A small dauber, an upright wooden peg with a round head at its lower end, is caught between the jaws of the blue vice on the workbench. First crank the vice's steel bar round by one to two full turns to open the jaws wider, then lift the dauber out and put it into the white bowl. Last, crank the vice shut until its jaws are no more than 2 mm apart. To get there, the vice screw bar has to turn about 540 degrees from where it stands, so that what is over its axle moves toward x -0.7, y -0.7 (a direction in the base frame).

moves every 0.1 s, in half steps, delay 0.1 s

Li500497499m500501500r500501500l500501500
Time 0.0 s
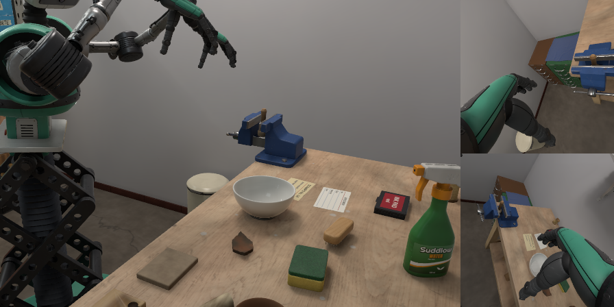C521 R473532515500600499595500530096t515488623i521606624m504606625r487607622l472604602e420531443 L489556619501600500405501470096t515512623i521394624m504394625r487393622l472396602e404548656

Li501494498m500513501r500509502l499508504
Li502495498r499513503l496511506
Li503495498m498511502r496514502l497512505
Li502495498m499513500r496514501l497512504
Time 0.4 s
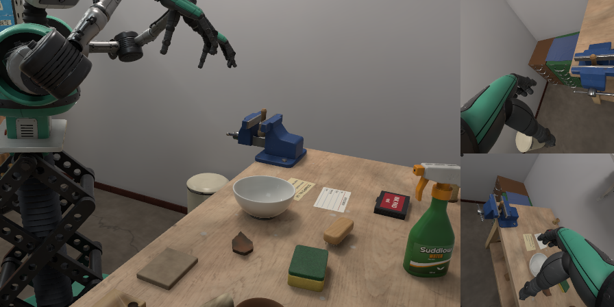C521 R473532515500600499595500530096t515488623i521606624m504606625r487607622l472604602e420531443 L489556619501600500405501470096t515512623i522390623m504406626r487404624l469405607e404548656

Li501495497m500513499r498514500l498512503
Li500495497m502513498r501513500l499512502
Li500495497m501513497r502513499l500512502
Lm501512497r502513498l502512501
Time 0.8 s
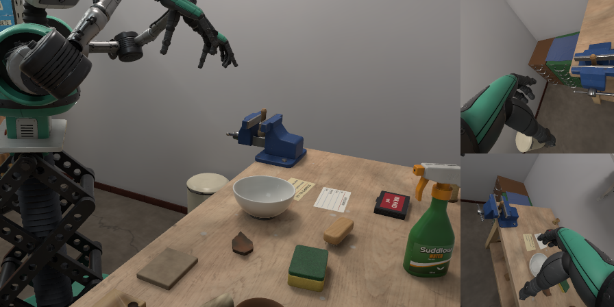C521 R473532515500600499595500530096t515488623i521606624m504606625r487607622l472604602e420531443 L489556619501600500405501470093t515512623i524387621m504422625r484421624l467421611e404548656

Lm500512496r501513497l503511500
Li501495497m500512495r501512497l504511499
Li501495497m500511495r502512496l504511499
Li501495497m500511494r502512495l504510498
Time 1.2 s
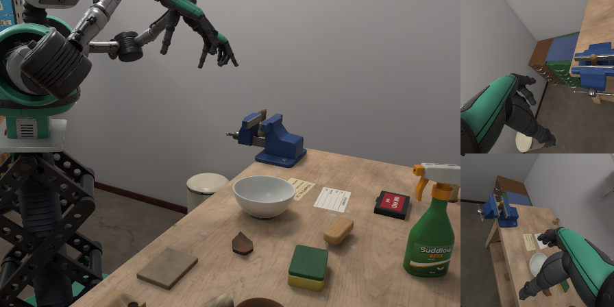C521 R473532515500600499595500530096t515488623i521606624m504606625r487607622l472604602e420531443 L489556619501600500405501470086t515512623i524385620m504438620r486438621l471436611e404548656

Li500495497m501510494r502511495l504510497
L495516497499506494500i500495497m501510493r501511494l504510497
L489544490498516484500i500495497m500509493r501510494l504510496
L484564485499524478500i501495497m500509492r501510493l504509496
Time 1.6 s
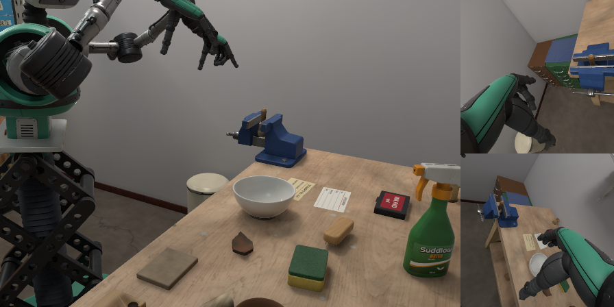C521 R473532515500600500595500530096t515488623i521606624m504606625r487607622l472604602e420531443 L488558618504600499404504473080t515512623i524384620m505451611r488453614l476449608e403549657

L481572482496526476500i501495497m499508492r502509493l504509495
R498498500 L481574482496528474500i501495497m500508492r501509492l504509494
L481574482496528474500i500495497m500507491r501508492l503508494
L481574482496528474500i500495497m501506491r501508491l504508493
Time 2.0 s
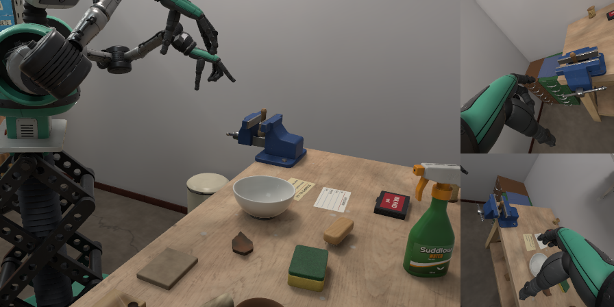C521 R473532515500600500595500530096t515488623i521606624m504606625r487607622l472604602e420531443 L485574614522597496403522493075t515512623i525382619m505462601r490465604l480462601e391562665

L481576482496528474500i500495497m501506491r501507491l504507493e432536527
L481576482498528474500i500495497m500505491r501507491l504505494
L484576483496528474500i500495497m500505491r501506490l503503495
L484576483496528474500i501495496m500503491l503502496
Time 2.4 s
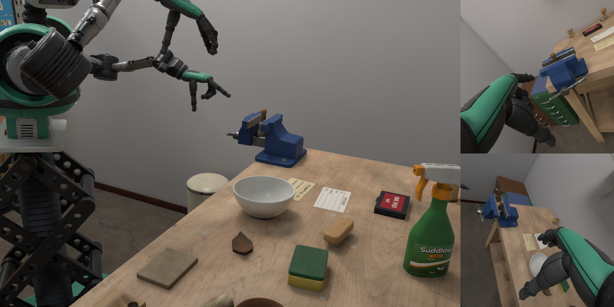C521 R473532515500600500595500530096t515488623i521606624m504606625r487607622l472604602e420531443 L482590610539591488409540512074t515512623i524377616m505470589r492475593l482470593e377570671

L484576483496528474500i501495496m500501493r500502494l503501497
L491574481496528474500i501495496m500500495r500501495l503500497
L505572478496528474500m500499496r500500495l503500497
L517562477497522478500m500499496r500500496l502500497
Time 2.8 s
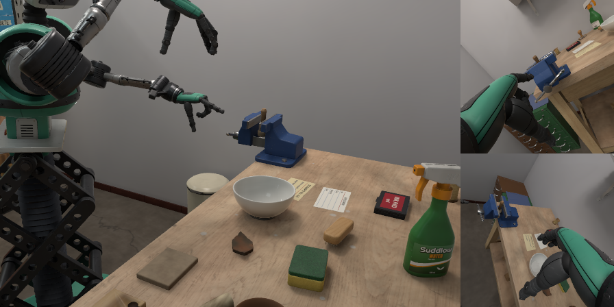C521 R473532515500600500595500530096t515488623i521606624m504606625r487607622l472604602e420531443 L480606606551583476423556529075t515512623i525374614m505471580r492477586l482472588e367577671

L528550479498516484500i500495496m500498496r500500496l502500497
L525530484498508490500m500498496r500500496l503500497
L511512493i500495496m500498497r500499496l503500497
L500502500500500500500i501495496m500498497r499499496l503500497
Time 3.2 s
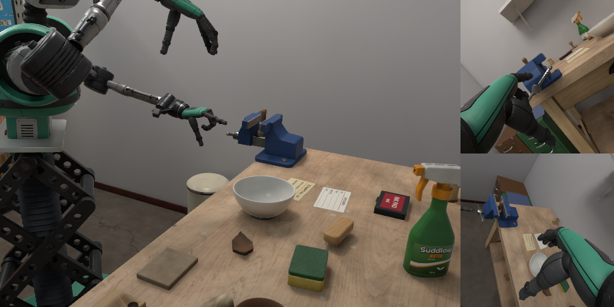C521 R473532515500600499595500530096t515488623i521606624m504606625r487607622l472604602e420531443 L486616602557577470432564535077t515512623i525372612m505469574r492477581l482473584e370582667

Lm500498497r499499496l502500497
Li501495496m500498497r499499496l502500497
Li500495496m500498497r500499496l502499497
R508506508t500506501i500494501m500494500r500494500l500496502 L515502492i500496496m500498497r500499497l502499497
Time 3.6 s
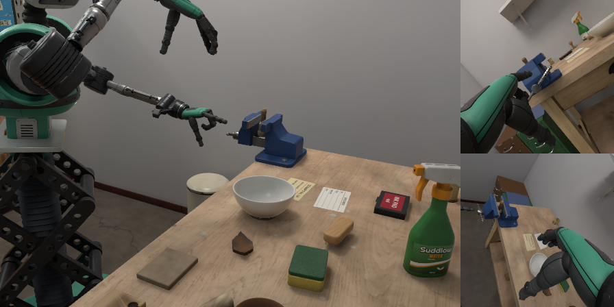C521 R473532515500600499595500530096t515488623i521606624m504606625r487607622l472604602e420531443 L485615602557577470432564536081t515512623i526367608m505466570r492475575l482474580e370582667

R515514521t500511501i500489501m500488500r500488500l500491504 L534504479i500496496m500498497r500498497l502499496
R524520531t500511501i500488501m500488500r500488500 L541506467i500496496m500497498r499498497l502500496
R532524538t500512500i500488500m500488500r500488500l500496502 L537510458m500497498r499498497l502500496
R535528543t500512500i500489500m500488500r500488500l501494503 L517524453i501496496m500497498r499498497l502499496
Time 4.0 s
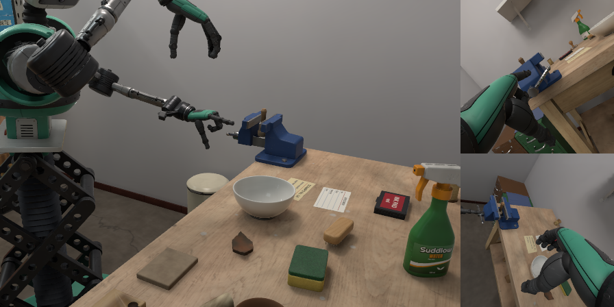C521 R477535520500600499595500530079t515500624i521593626m504594625r488594622l472596606e423531445 L492617597557577470432564536084t515512623i526365606m505463567r492473571l482473576e376583663

R536532547t500512500i500490500m500488500r500488500l501489503 L495542452i501496496m500497498r499498497l502499496
R536534549t500502500i500499500m500497500r500495500 L483566463i501496496r499498497l502499496
R536532549t500509500i500496500m500499500r500495500l500491500 L487590480i500496496r500498497l502499496
R539532550t500501500i500497500m500497500r500497500l500499500 L499606504i504497495r500498497l502499496
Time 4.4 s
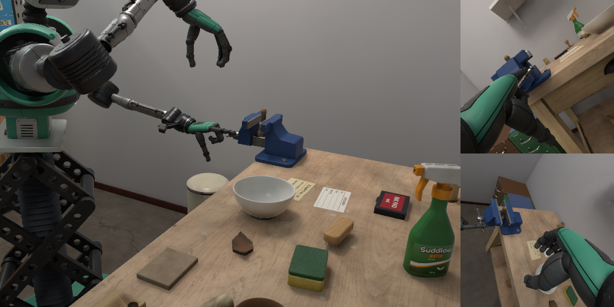C521 R485542531500600499595500530058t515510624i521584626m504583625r488582622l473585609e430531451 L492627588557576469432565535089t515512623i524356597m505459564r491470566l482472571e377592655

R543534549t500503500i500495500m500495500r500496500l500496500 L517606535i507497495r499498498l501499496
R543534549t500502500i500496500m500495500e531498536 L532584564i508497495r499498498l501499497
R541534550t501512498i500494499m500498499e529498534 L544554588i504497495r499497498l501499497
R541532550t500501500i500499500m500499500e529500536 L550508597i496497496r500497498l501498497
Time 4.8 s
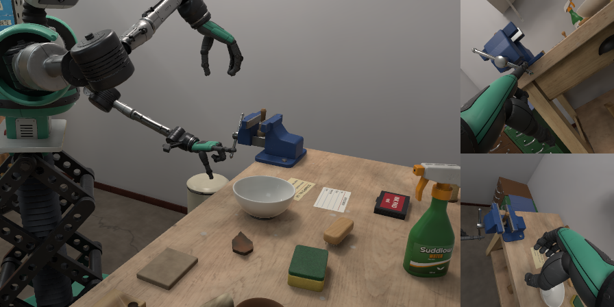C521 R493549541500600499595500530048t515515624i521578626m504578625r488578622l473580609e437531458 L496645596557576469433565536092t515512623i536351589m505459564r491468563l481471567e379595649

R539534550t500505500i500497500m500497500 L551466599i490500501r500497498l501498497
R539534550502502500500t499496500i500501500m500499500 L543428584i490502505r499497498l501498497
R539534552t500498500i500501500 L531398560i490503505r499497498l501499497
R539532550t500497500m500501500 L511386522i490503505l500499497
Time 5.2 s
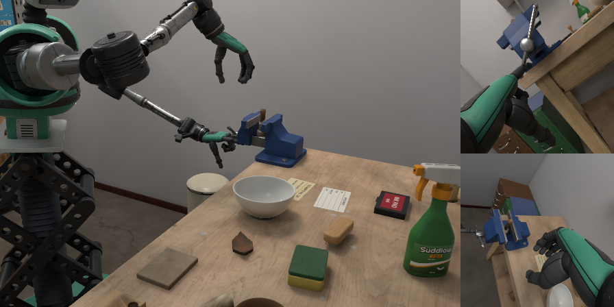C521 R501557552499600500595501530042t515519624i521576625m504576625r488578622l473580609e443532467 L504638613557577471433564538089t515512623i538358597m505459564r491463560l481469563e388584655

R536532549500500498500 L492386485i491499500l500498497
R536532549 L473404449i491494493l500498497
R538534546 L458428422i491494493l500498497
R538534546e516504550 L450466405i494492492l500498497
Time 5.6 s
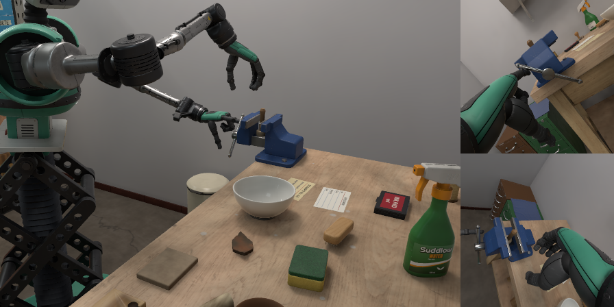C521 R510564564500600499595501530045t515517624i521577625m504577625r488578622l473580609e449534479 L501619609556577471431563536086t515512623i522364604m505459564r490462559l480467559e385575664

R538532546 L448504404i504491490l500498498
R538530546 L453544417i510491490l500498498
R538534546 L463578433i510496496l500498498
R537530542 L481598465i510496496l500498498
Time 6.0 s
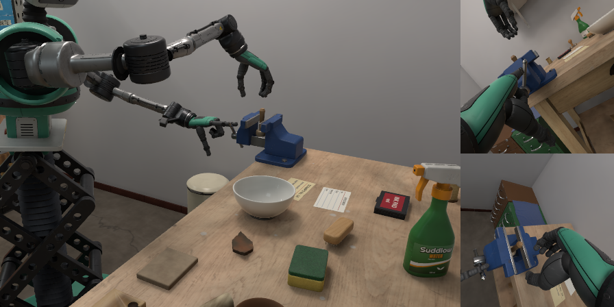C521 R518572575500600499595501530045t515517624i521577625m504577625r488578622l473580609e452535491 L492623592557576470431564534091t515512623i515352591m505459564r490462559l479464556e377587659

R532528540 L498606500i510497497
R529524534 L517598535i510501502
R525520529 L532580566i509508512
R519514520 L546548588i509508512e543476506
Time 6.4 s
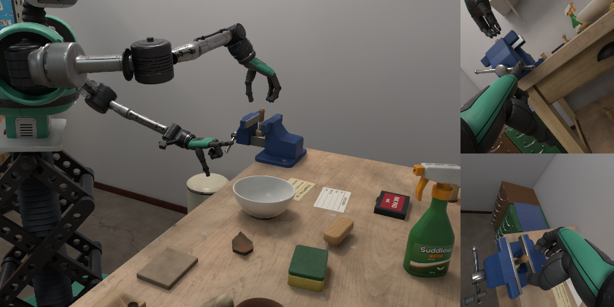C521 R524577583500600500595500530045t515517624i521577625m504577625r488578622l473580609e454538503 L493642593558575468433566535095t515512623i529346581m505459564r490462559l479463555e376596650

L553514600i502507512
R504502501 L548484589i489507511
L538458571i489507511
L526462547i489507510
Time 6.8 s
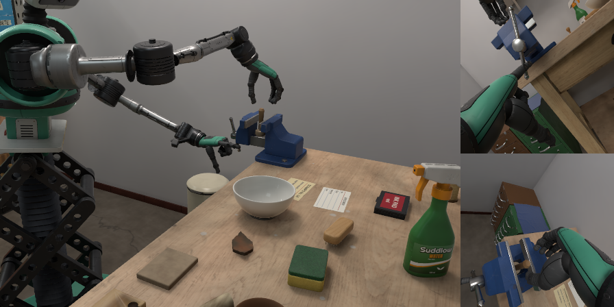C521 R526578584500600500595500530045t515517624i521577625m504577625r488578622l473580609e454539506 L501643610558576469434565537089t515512623i540357596m505459564r490462559l479463555e383590652

L514478523i490504505
Li491499498
R500500500 L500496502i493496495
Li497492492
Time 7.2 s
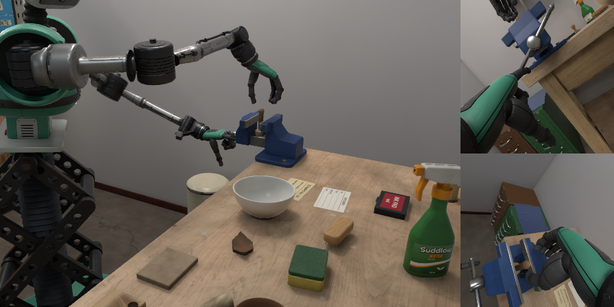C521 R526579585500600500595500530045t515517624i521577625m504577625r488578622l473580609e454539506 L503640615557577470432564536086t515512623i527363603m505459564r490462559l479463555e386586655

Li497491490
Li499492489
Li500497495
R498506500t500504500i500495500m500496500r500495500l500496500 Li503497495
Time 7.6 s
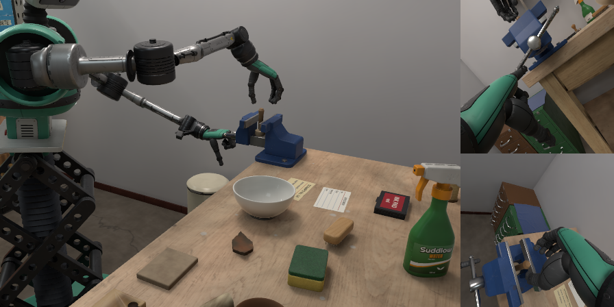C521 R526579585500600500595500530045t515517624i521577625m504577625r488578622l473580609e454539506 L504639615557577470432564536090t515512623i525355595m505459564r490462559l479463555e386585655

R499524502t500505500m500495500l500495500 Li505497495
R499538502i500495500m500495500r500495500l500495500e500510498 Li506497495
R499536502t500504500i500495500m500495500r500495500l500495500 Li505497495
R498526500t500503500i500495500m500495500r500495500l500495500 Li500497495
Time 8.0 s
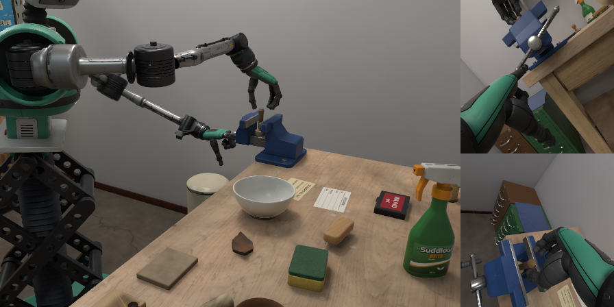C521 R526584585500600500595500530035t515521624i521571625m504572625r488572622l473574609e454540506 L504639615557577470432564536090t515512623i530354594m505459564r490462559l479463555e386585655

R498518500t500503500i500495500m500495500r500495500l500495500 L498500499i497498497
R500508500t500504500i500495500m500495500r500495500l500495500 Li497499498
R500502500i500495500m500495500r500495500l500495500 Li498499498
Rt500504500i500494500m500495500r500495500l500495500
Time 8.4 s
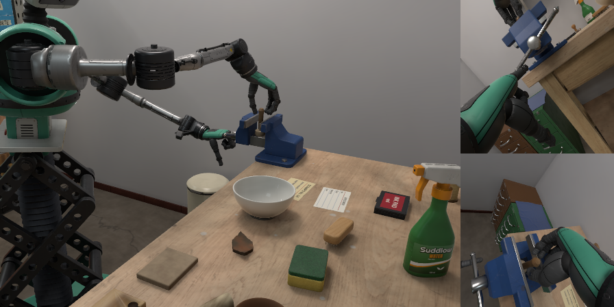C521 R526588585500600500595500530024t515525624i521565626m504565625r488566622l473568609e454542506 L503639615557577470432564536090t515512623i528355595m505459564r490462559l479463555e386585655

Rt500504500i500494500m500495500r500494500l500495500 Li500498497
Rt500504500i500494500m500495500r500494500l500495500
Rt500504500i500494500m500495500r500494500l500495500
Rt500504500i500494500m500495500r500494500l500495500
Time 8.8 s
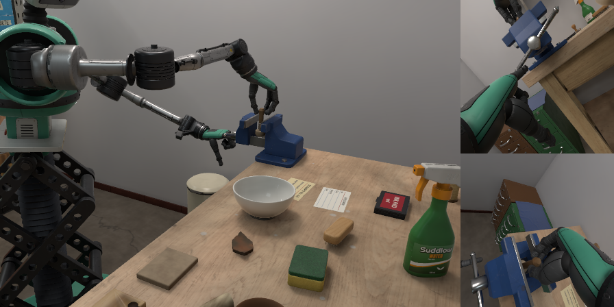C521 R526588585500600500595500530014t515529624i521558626m504559625r488558622l472561609e454542506 L503639615557577470432564536090t515512623i527355596m505459564r490462559l479463555e386585655

Rt500502500i500497499m500499500r500494500l500494500
Rt500511497i500495498m500499499l500495500
Rt501519494i499492496m500497498
R500496500t502522492i499489495m500495497
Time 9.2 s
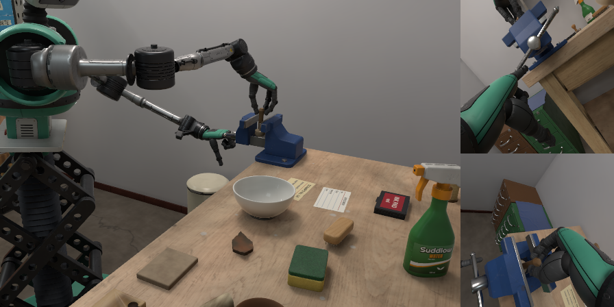C521 R526588585500600500595500530010t515531624i521555626m504558626r488552622l472554609e454542506 L503639615557577470432564536090t515512623i527355596m505459564r490462559l479463555e386585655

R500488498m500493496
R499476496i499487495m501490496r500498500l500498500
R498464492t502518494
R495454487
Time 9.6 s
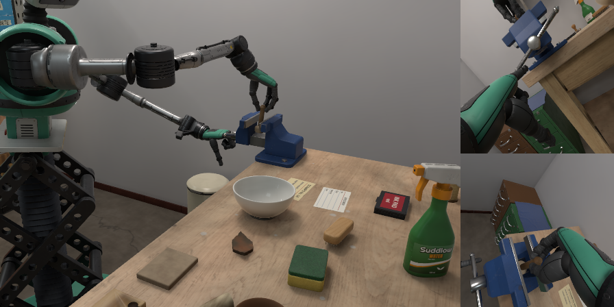C521 R526584585500600500595500530007t515534623i521555625m504559626r488551622l472553609e454541506 L503639615557577470432564536090t515512623i527355596m505459564r490462559l479463555e386585655

R489444482
R486436475
R481432465e495470462
R482440467e493472465
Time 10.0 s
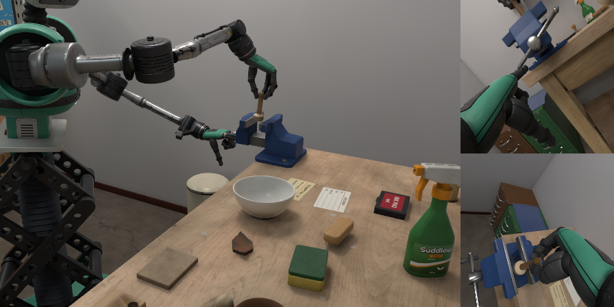C521 R523572580501600500595500530008t515534624i521554625m504559626r488550622l472552609e454537502 L503639615557577470432564536090t515512623i527355596m505459564r490462559l479463555e386585655

R489468482
R495492495500500502500
R500502500
hold
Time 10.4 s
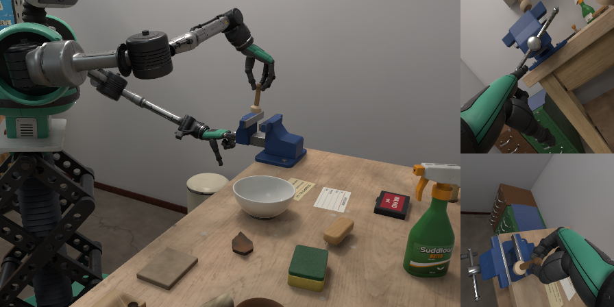C521 R521566576500600500596500530008t515534624i521554625m504559626r488550622l472552609e453533497 L503639615557577470432564536090t515512623i527355596m505459564r490462559l479463555e386585655

R500500492 L497504497
R498500467500502500500 L490520484
R498498441500504500500 L481534465
R497498420500508500500 L470536443
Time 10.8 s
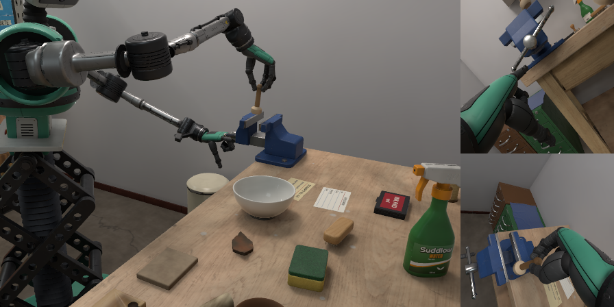C521 R522566572500600500596500529008t515534624i521554625m504559626r488550622l472552609e453534494 L502642613557577470432564536090t515512623i527355596m505459564r490462559l479463555e385586654

R496500406500510500500t503519494i499489496m501490495 L462524427
R497500402500512500500e478500427 L459504424
R497500402500514500500e472500427 L460478427
R497504402500514500500e471506433 L464454437
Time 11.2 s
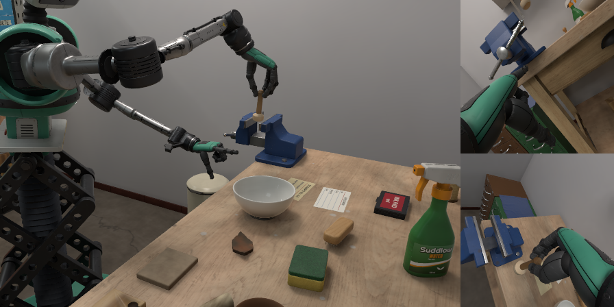C521 R522566552501600500598499521008t516534624i522554626m504559626r488550622l472552609e449535479 L494646597557577470432564536090t515512623i527355596m505459564r490462559l479463555e379595650

R496508400499514502500e468510436 L474440453
R496512400499514502500e467508442 L482442469
R497518402500512500500e464508443 L490454484
R499522403500512500500 L499474494
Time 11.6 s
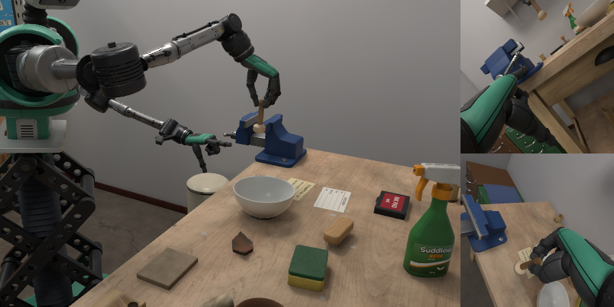C521 R521569530500600500599500510008t516534624i522554626m504559626r488550622l472552609e442536465 L489634588557577470432564536090t515512623i527355596m505459564r490462559l479463555e374596652

R497526404498514500500
R497528404498514500500 L500502500
R497526404500514500500
R498526406500512500500
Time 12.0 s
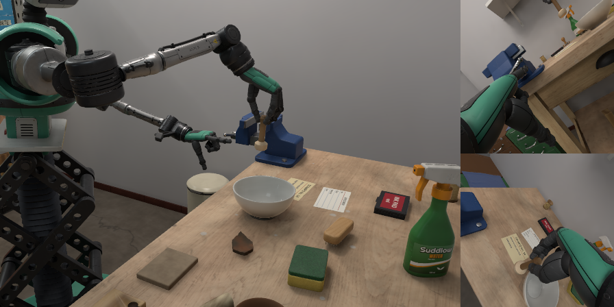C521 R522574509500600500600500501008t516534624i522554626m504559626r488550622l472552609e434539454 L489632588557577470432564536090t515512623i527355596m505459564r490462559l479463555e374595653

R498526406500512500500
R498524406500514500500
R498522414500512500500
R498518431
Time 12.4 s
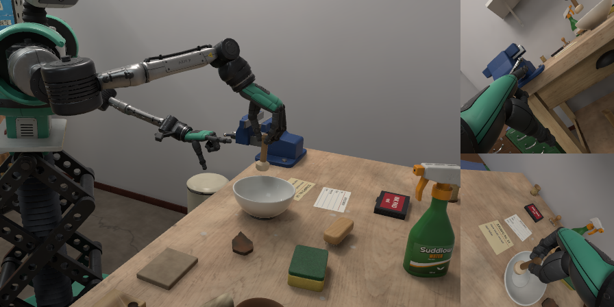C521 R522580489500600500600500491008t516534624i522554626m504559626r488550622l472552609e425541446 L489632588557577470432564536090t515512623i527355596m505459564r490462559l479463555e375594653

R498512451498502500500
R499504478
hold
R500500502
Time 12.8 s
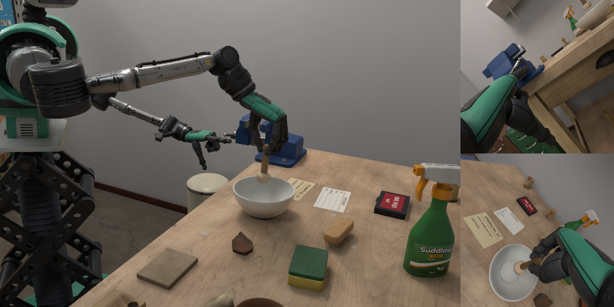C521 R521582480500600500599500489008t516534624i522554626m504558626r488550622l472552609e421542443 L489632588557577470432564536090t515512623i527355596m505459564r490462559l479463555e375594653

hold
R500508500
R498530499
R498554499
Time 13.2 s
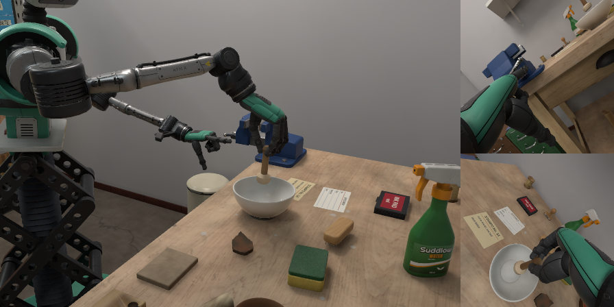C521 R522584481500600500599500489008t516534624i522554626m504559626r488550622l472552609e421542443 L489632588557577470432564536090t515512623i527355596m505459564r490462559l479463555e374594653

R498568499
R498568499
R500552498t503519493m500489495
R500534500
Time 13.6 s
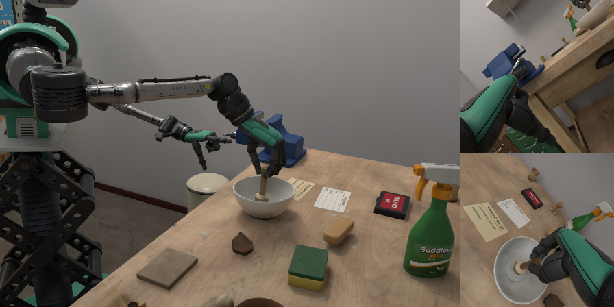C521 R521598480500600500599500489008t516534624i522554626m504558626r488550622l472552609e420544442 L489632588557577470432564536090t515512623i527355596m505459564r490462559l479463555e374594653

R498520500
R498510500
R500504500
hold
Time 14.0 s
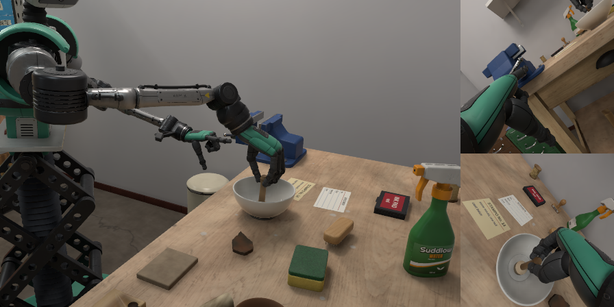C521 R521602480500600500599500489006t517534624i522554626m503557625r488550622l472552609e421545442 L489632588557577470432564536090t515512623i527355596m505459564r490462559l479463555e374594653

hold
Rt500511496i499493497m501494497 L501472504
Rt499502500i500499500m500499500 L507442513
Rt499499500i500502500m500501500r500501500l500501500 L519424535
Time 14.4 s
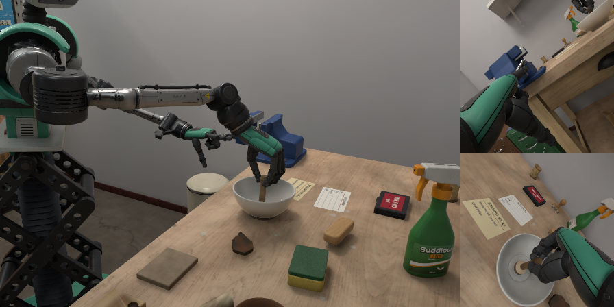C521 R521602480500600500599500489006t518534624i522553625m503557625r488550622l472552609e421545442 L489629589557577470432564536089t515512623i528357598m505459564r490462559l479463555e375593654

Rt499498500i500503500m500502500r500502500l500502500 L535418559i497496495
Rt500498500i500503500m500502500r500503500l500503500 L549444583i492496495
R500498500t500497500i500503501m500502500r500503500l500503500 L556480596i491496495
Rt499493500i500510500m500506500r500510500l500509500 L554524596i491496495
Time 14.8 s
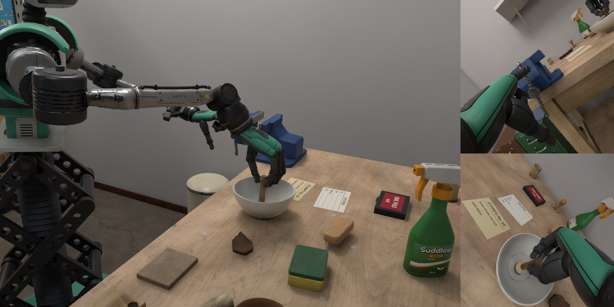C521 R521602480500600500599500489011t518532624i522556625m503560626r488552622l472554609e421545442 L496617601557577470433564537088t515512623i531359600m505459564r490462559l479463555e380580663

R502496501t498489500i500514500m501512500r500522501l499517500 L548560587i491496495
R502490501t498485500i499515500m501515500r500524500l499520500 L533592558i491496495
R502482501t498483500i499518500m501517500r500515500l500519501 L514610525i491496494
R500466502t499487500i499515500m500514500r500513499l500516500 L492610483i492497494
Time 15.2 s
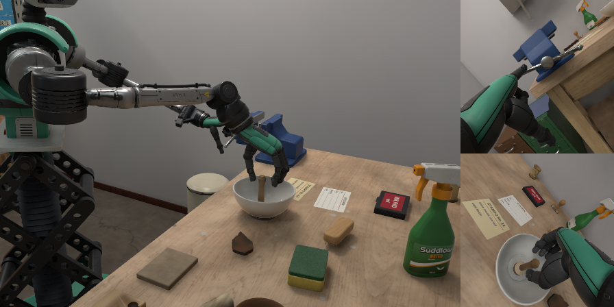C521 R521600480500600500599500489040t516518624i521572626m504574626r488575622l471574610e421545442 L504630615558576469434565537092t515512623i526352591m505459564r490462559l479463555e386576661

R499448502t500493500r500509499l501510499 L473598449i496498497
R492430502t500498500l501505499 L458568420i505500500
R484418502 L450532403i509502505
R472418503 L449482399i509505509
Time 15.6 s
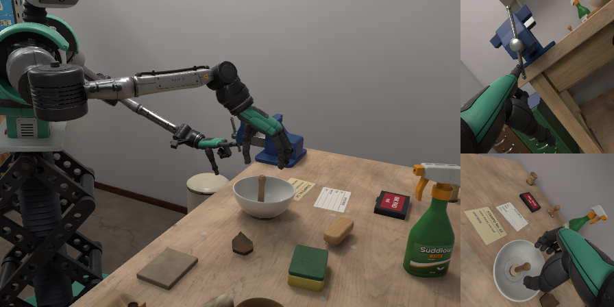C521 R520588481500600500599500489062t515508624i521585626m504586626r487585621l472587609e420543442 L499646605557576469432565534093t515512623i514350586m505459564r490462559l479463555e384589652

R462426505 L455442406i509505509
R455442503 L469406431i509505507
R459460502 L487388462i510499499
R476478504 L509388504i510496496
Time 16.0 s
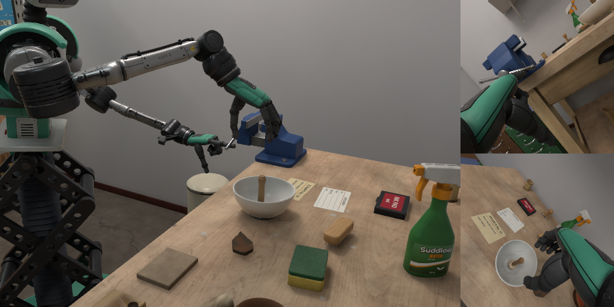C521 R512574482500600500599500489062t515508624i521585626m504586626r487586621l472588609e416541439 L491634590556577470431564534086t515512623i517364604m505459564r490462559l479463555e375596651

L528400540i510496496
R500500500 L544426570i510496496
L553462590i507496496
L554508596i498495496
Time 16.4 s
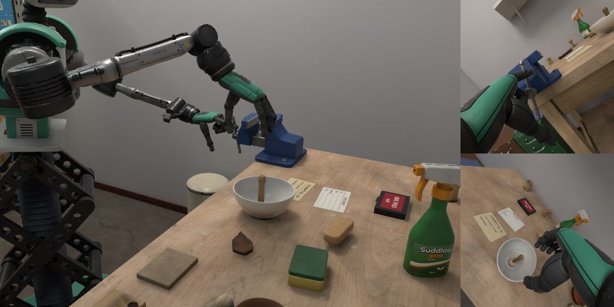C521 R510572482500600500599500489062t515508624i521585626m504586626r487586621l472588609e414541438 L497617598556577470432564536084t515512623i535367607m505459564r490462559l479463555e380583661

L551544593i491495496
L540580573i491495496
R505502505 L524606548i491495495
R505502503 L503616503i491495495
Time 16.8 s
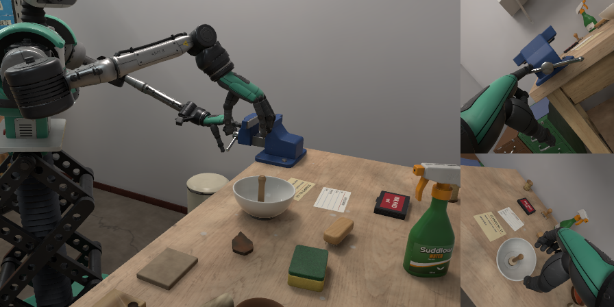C521 R510572481500600500599500489062t515508624i521585626m504586626r487586621l472588609e414541438 L505627613558575469434566537089t515512623i538358597m505459564r490462559l479463555e389573661

R502500501 L481610463i491495495
L464582428i491496495
R500498498 L453548406i491497494
L449500399i497499499
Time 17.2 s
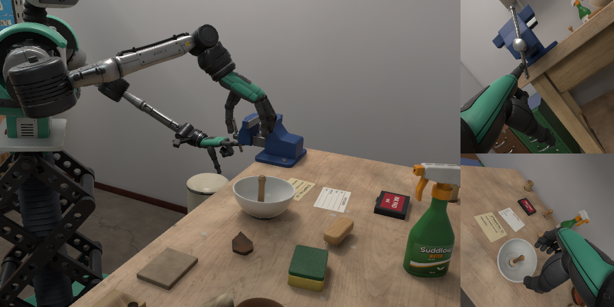C521 R510572482500600500599500489062t515508624i521585626m504586626r487586621l472588609e415541439 L501645605557576469432565534093t515512623i520349587m505459564r490462559l479463555e388585653

R500500498 L452458403i510502503
R499500496 L465418422i509502504
L481390449i509504506
R497500495502500500500 L503382487i509502504
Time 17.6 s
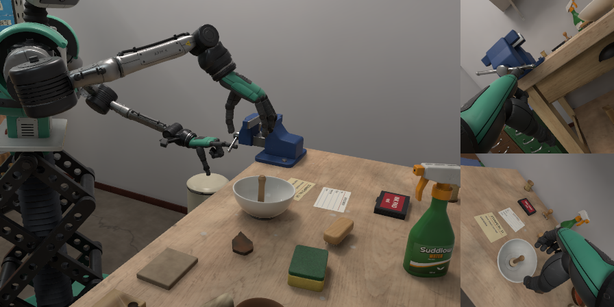C521 R510572482500600499599500489062t515508624i521585626m504586626r487586621l472588609e415541439 L492636590556577470430564533088t515512623i512359598m505459564r490462559l479463555e376597649

R500500498 L522388523i510496498
L542414556i510490491
L555446581i510491491
R500502502 L558494595500500500500i510492490
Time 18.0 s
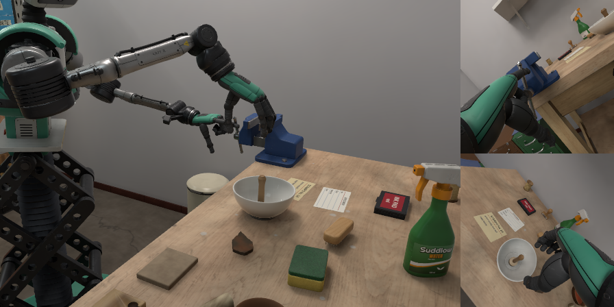C521 R510572482500600500599500489062t515508624i521585626m504586626r487586621l472588609e414541438 L497617596557577470432564536087t515512623i528361602m505459564r490462559l479463555e379588657

R500500500 L554534596i504493490
R500500502 L543568582i492492490
L528594557i491497498
L506608517i490504508
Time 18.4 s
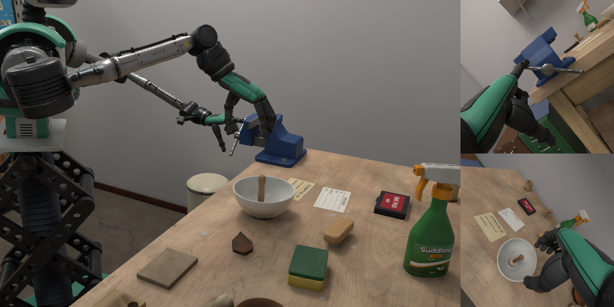C521 R510572482500600500599500489062t515508624i521585626m504586626r487586621l472588609e414541438 L506626612558576469434565537093t515512623i538349585m505459564r490462559l479463555e391569662

R502498500 L487610479i489507511
R500498500 L467592440i489507511
L452564413i490507511
R500500498 L447520400i499508511
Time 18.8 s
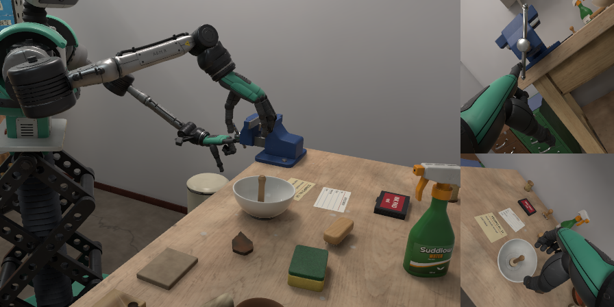C521 R510572482500600500599500489062t515508624i521585626m504586626r487586621l472588609e414541439 L503644606558576469433565534093t515512623i519349585m505459564r490462559l479463555e393579653

L448478397i509508512
L458436413i509508512
L472406437i509508510e431576455
L497388478i509502504e466536477
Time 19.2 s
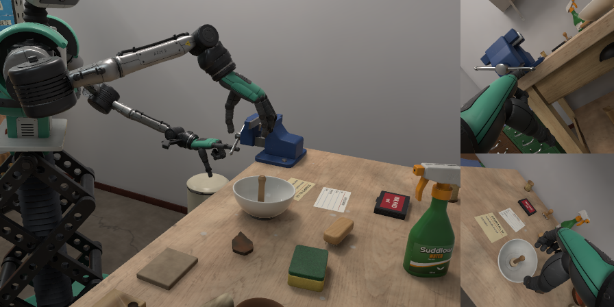C521 R510572483500600500599500489062t515508624i521585626m504586626r487586621l472588609e414541439 L494638589556577469431564533086t515512623i513363602m505459564r490462559l479463555e378596648

L517388519i510492493e500494510
L536404555i510490491e527454545
R500500502 L547430575i510490491
L545466576i509491491
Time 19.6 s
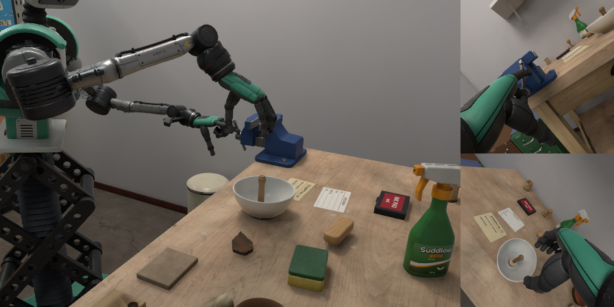C521 R510572482500600500599500489062t515508624i521585626m504586626r487586621l472588609e414541438 L499617596557577470432564537086t515512623i530363604m505459564r490462559l479463555e378593652

L537502569i503491490
L534516564i494492491e520480505
L535536561i491495495e506532464
L532570556i491496495
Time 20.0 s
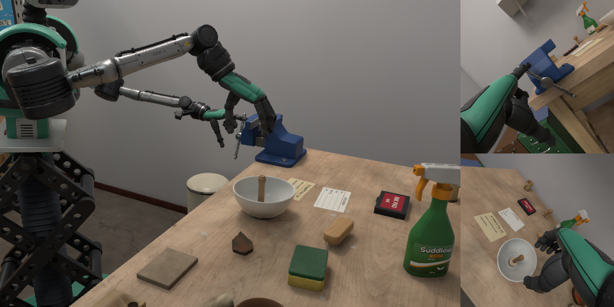C521 R510572482500600500599500489062t515508624i521585626m504586626r487586621l472588609e414541438 L505618607557577470433564537090t515512623i536354593m505459564r490462559l479463555e382586656

L522592542i491497497
R503500503 L508592517i490501502
L500568502i489507511
L498536499i489508511
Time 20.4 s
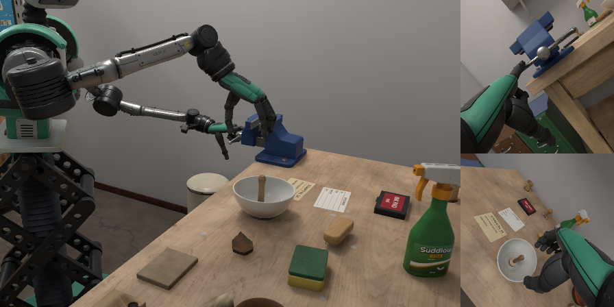C521 R510572482500600500599500489062t515508624i521585626m504586626r487586621l472588609e414541439 L508634613557576469433565536093t515512623i527348585m505459564r490462559l479463555e384597643

L498514500i493508510
Li500506507
Li510497497
Li510496496
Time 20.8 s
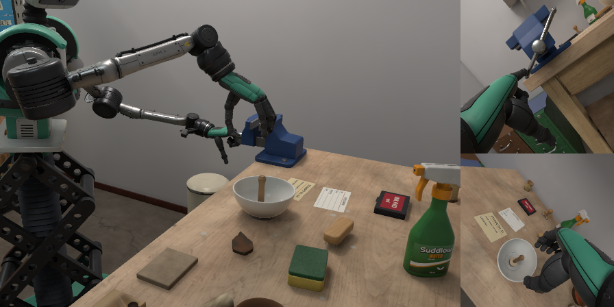C521 R510572482500600500599500489062t515508624i521585626m504586626r487586621l472588609e414541439 L508637613557576470432565536088t515512623i520359600m505459564r490462559l479463555e384598640

Li510497496
R500498500 Li506497495
Li499499499
R500498500 Li496501502
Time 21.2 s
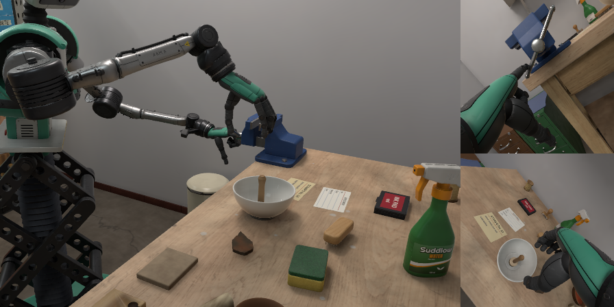C521 R510572482500600500599500489062t515508624i521585626m504586626r487586621l472588609e414541439 L508637613557577470432564536091t515512623i532354594m505459564r490462559l479463555e384598640

hold
Li498500500
L500504498
L494522485
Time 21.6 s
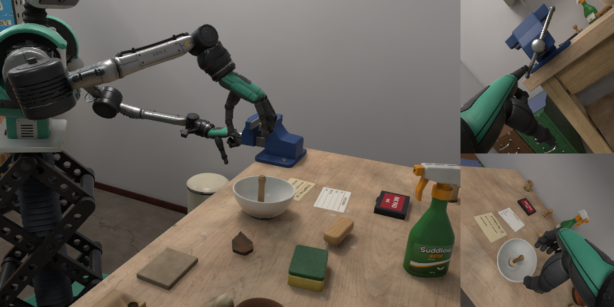C521 R510572482500600500599500489062t515508624i521585626m504586626r487586621l472588609e414541439 L508637613557577470432564536090t515512623i527355596m505459564r490462559l479463555e384598640

L484542469i500497496
L469552440i503497495
L457546414i507497495
L449512401i510497496
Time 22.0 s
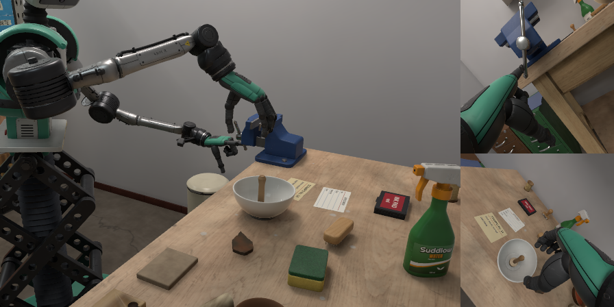C521 R510572482500600500599500489062t515508624i521585626m504586626r487586621l472588609e415541439 L504645606557576470431564534092t515512623i520352590m505459564r490462559l479463555e382602636

L451476401i510497495e478490546
R497498497 L464458426i510497496e504462569
L480450449503506495500i510500499e532438574
L489456472i509503503e551416574
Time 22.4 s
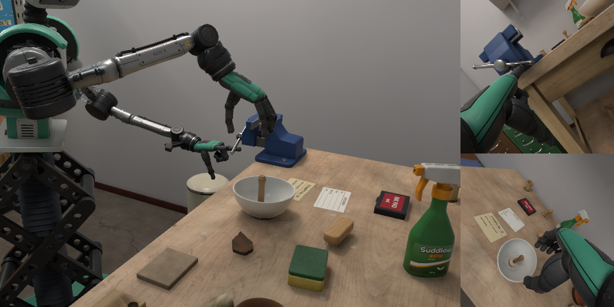C521 R510572482500600500599500489062t515508624i521585626m504586626r487586621l472588609e414541439 L496641589557577470431564534092t515512623i525351590m505459564r490462559l479463555e377601642

L491466488502502500500i509500499e547418559
L490470494i502497495e532436538
R500498500 L494458491i497496495e524448529
L503430505i491496495e525434535
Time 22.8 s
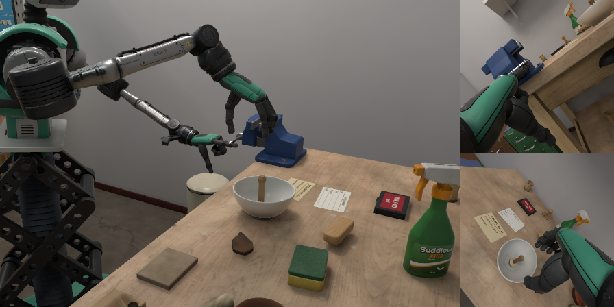C521 R511572482500600500599500489062t515508624i521585626m504586626r487586621l472588609e414541439 L495634586557576470432565535090t515512623i532356596m505459564r490462559l479463555e386585655

L515410527500500500500i491496495e520422538
R498498500 L532410556i491496495e506438534
L546434579i491496494e493476520
L555474592i492496495
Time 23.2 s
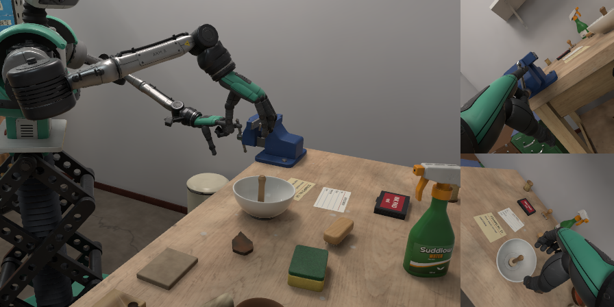C521 R510572482500600500599500489062t515508624i521585626m504586626r487586621l472588609e414541439 L499618593557577470433564537090t515512623i526356597m505459564r490462559l479463555e390571662

L558514595i494496495
L547558585i495497495
L532594564i499497495e492594424
L511614530i501497495e497574420
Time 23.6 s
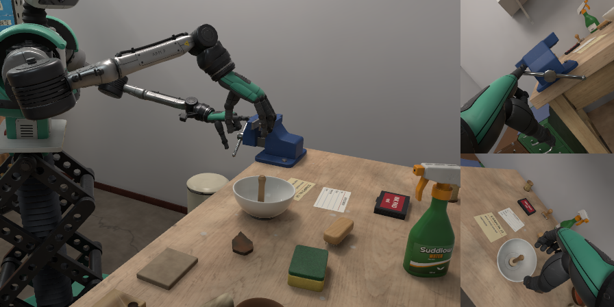C521 R510572482500600500599500489062t515508624i521585626m504586626r487586621l472588609e414541439 L509622610557576470433565537092t515512623i525351590m505459564r490462559l479463555e387583656

L492618494i504497496e496562423
L471606458i507500500e483554438
L458582428i509506508e471546456
L448544405i509508512e465532484
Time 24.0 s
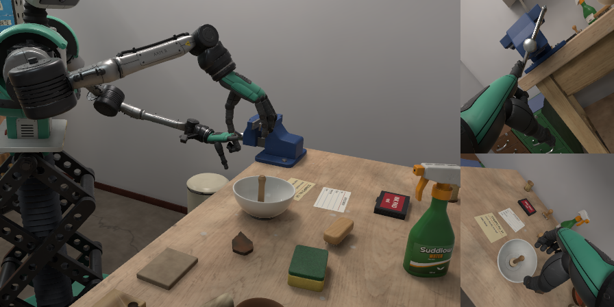C521 R510572482500600500599500489062t515508624i521585626m504586626r487586621l472588609e415541439 L507642608558576469432565534095t515512623i523346580m505459564r490462559l479463555e386597641

R500498498 L446506394i509508512e471510515
R499500494 L450460397i509508511
L460426413i509507509
L475406448i509506507e549394585
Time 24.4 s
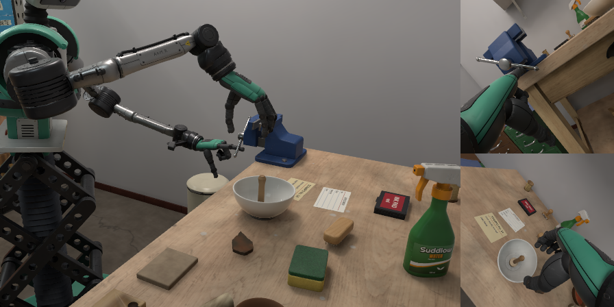C521 R510572482500600500599500489062t515508624i521585626m504586626r487586621l472588609e415541439 L498639590557576469431565532087t515512623i519360601m505459564r490462559l479463555e380599644

R500500498 L496398493i510496497
R500500502 L518406539i510492490
L535422568i506491490e520420540
L548452589i497491491
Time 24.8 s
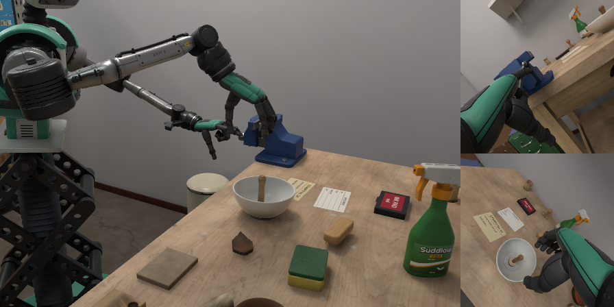C521 R510572481500600500599500489062t515508624i521585626m504586626r487586621l472588609e414541438 L499620590557577470432564536086t515512623i535364604m505459564r490462559l479463555e389578659

L555486598i492490490
L553530590i491492491
L545568577498498500500i491496495
L527600551i491496495
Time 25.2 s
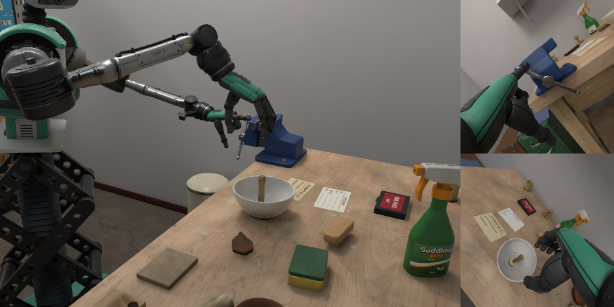C521 R510572482500600500599500489062t515508624i521585626m504586626r487586621l472588609e414541439 L510621609558576469434565537092t515512623i535352591m505459564r490462559l479463555e388584655

L507618519i491496495
L487618479i490498497e494554432
L469602448i490503505
R500498500 L454570421i498507511
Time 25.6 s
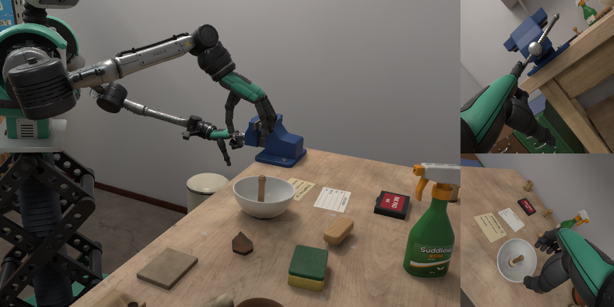C521 R510572482500600500599500489062t515508624i521585626m504586626r487586621l472588609e414541439 L510639609558575469433566535094t515512623i520346581m505459564r490462559l479463555e388594643

L446534404i509507512
L445488400i509507512
R497500497 L452450405i509508511
L466416428i509507509
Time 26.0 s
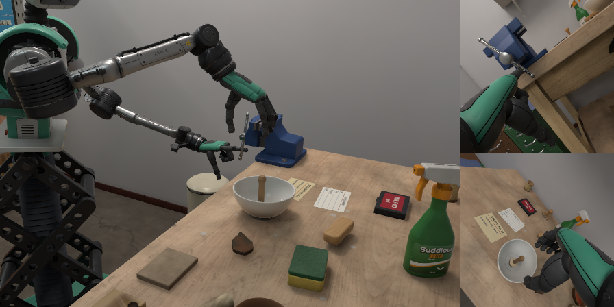C521 R511572482500600500599500489062t515508624i521585626m504586626r487586621l472588609e415541439 L501642592557576470431565533088t515512623i511358598m505459564r490462559l479463555e382599641

L482400459i509500501e545402577
R500500498 L503398505i510493494e543392568
L522406542i510491492e534398554
L541428575i510490491e517430535
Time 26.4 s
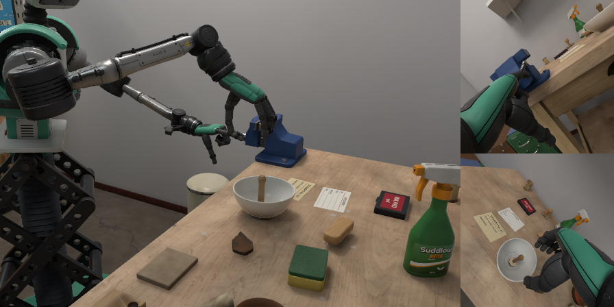C521 R510572481500600500599500489062t515508624i521585626m504586626r487586621l472588609e414541438 L499623587557577470432564535083t515512623i522368608m505459564r490462559l479463555e388582656

R498498500 L553460592i510491491
L556504596i505491490
L552542588i494490489
R502500501 L537580569i492491490e497578437
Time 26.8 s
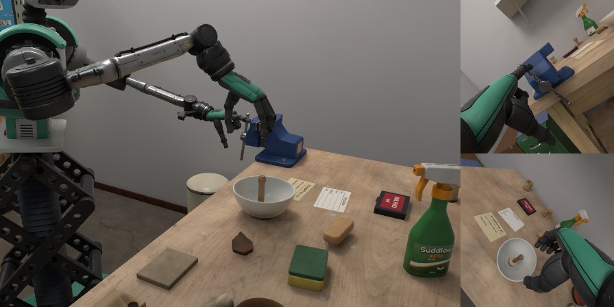C521 R510572482500600500599500489062t515508624i521585626m504586626r487586621l472588609e414541438 L509618604557576470434565538089t515512623i540358596m505459564r490462559l479463555e390576659

L521606544i491495494e503568427
L501616506i490502504
L480614470i489507511
L460594438i489507511
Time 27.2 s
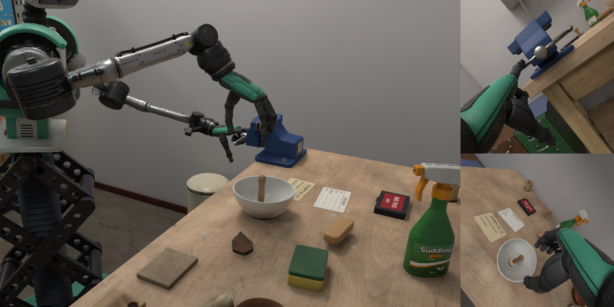C521 R510572482500600500599500489062t515508624i521585626m504586626r487586621l472588609e414541439 L512636609558575469434566536094t515512623i527347582m505459564r490462559l479463555e390591644

R500500500 L450564413i495508511
R500500500 L445518402i507508512
L448482404i509508511
L458458420i509506509
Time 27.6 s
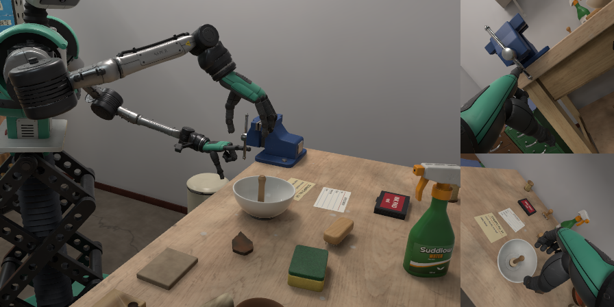C521 R511572482500600500599500489062t515508624i521585626m504586626r487586621l472588609e415541439 L504644594557576470432565533089t515512623i512357595m505459564r490462559l479463555e384599639

R497500495 L469450440i509505507
R499500494 L483452463i509499500
R500500500 L490464486i510492492e518462531
L495480497i510491491e508482517
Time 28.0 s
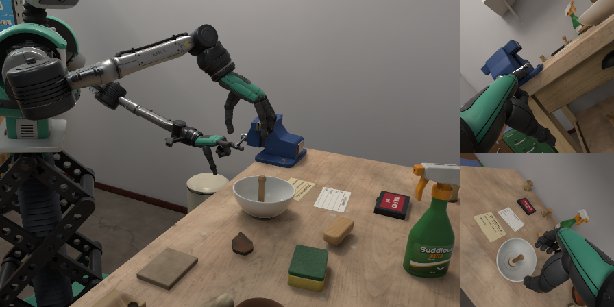C521 R510572481500600500599500489062t515508624i521585626m504586626r487586621l472588609e414541438 L499634583557576470432565535086t515512623i520364604m505459564r490462559l479463555e385592648

R500498502 Li510491490e503494505
Li511492490
R497498497 Li510492490
L492496500i506492490
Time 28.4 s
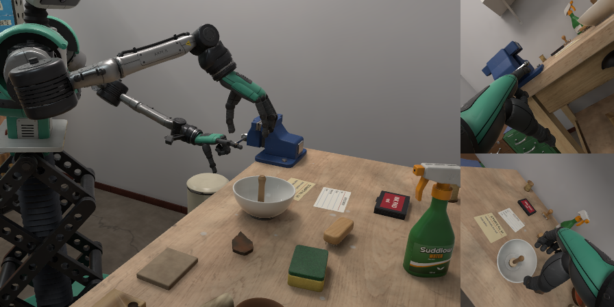C521 R511572482500600500599500489062t515508624i521585626m504586626r487586621l472588609e415541439 L498634584556577470432564536087t515512623i530361602m505459564r490462559l479463555e386589651

R498500499 L469512518i500492490
L445526538500500498500i493494493
L429526546i491494493
L429516546i495501501
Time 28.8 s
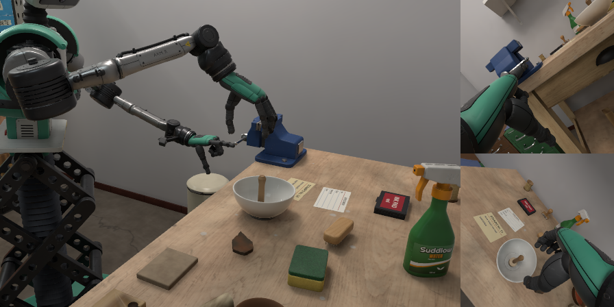C521 R510572482500600500599500489062t515508624i521585626m504586626r487586621l472588609e414541439 L490637589557577470432564536091t515512623i528353593m505459564r490462559l479463555e380592653

L441508537i500503504
R500500498 L457506527i502504504
L479504513i501502503
hold
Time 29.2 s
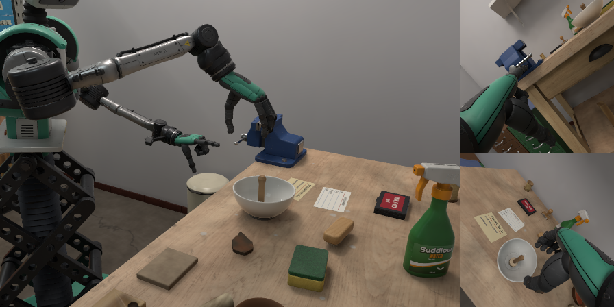C521 R510572482500600500599500489062t515508624i521585626m504586626r487586621l472588609e414541439 L479639596557577470432564536090t515512623i526356596m505459564r490462559l479463555e365595658

hold
hold
Li500499499
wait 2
Li500499498
hold
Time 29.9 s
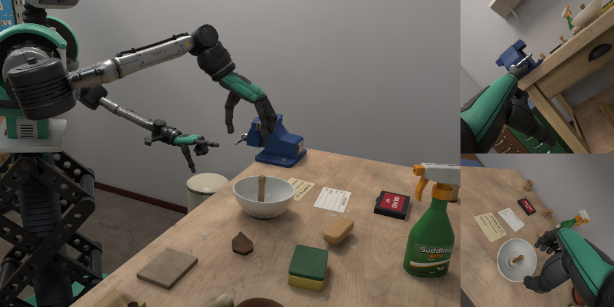C521 R510572482500600500599500489062t515508624i521585626m504586626r487586621l472588609e414541439 L479639596557577470432564536090t515512623i527355596m505459564r490462559l479463555e364595658

Li501498497
hold
hold
hold
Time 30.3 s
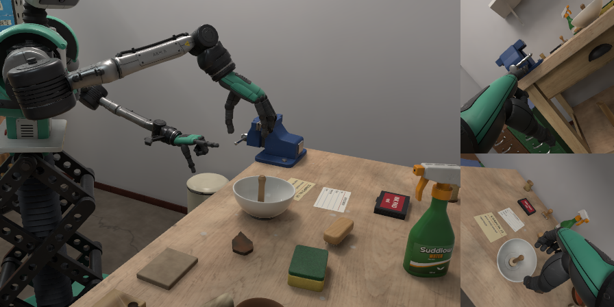C521 R510572482500600500599500489062t515508624i521585626m504586626r487586621l472588609e414541439 L479639596557577470432564536090t515512623i527356596m505459564r490462559l479463555e364595658

hold
hold
hold
hold
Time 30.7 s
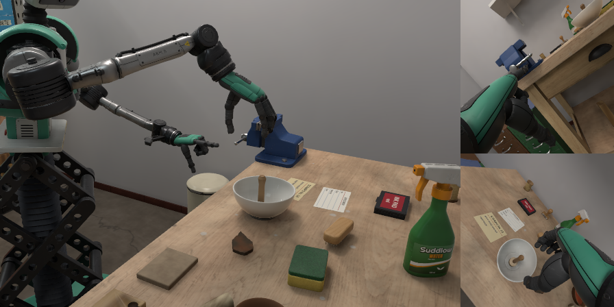C521 R510572482500600500599500489062t515508624i521585626m504586626r487586621l472588609e414541439 L479639596557577470432564536090t515512623i527355596m505459564r490462559l479463555e364595658

done
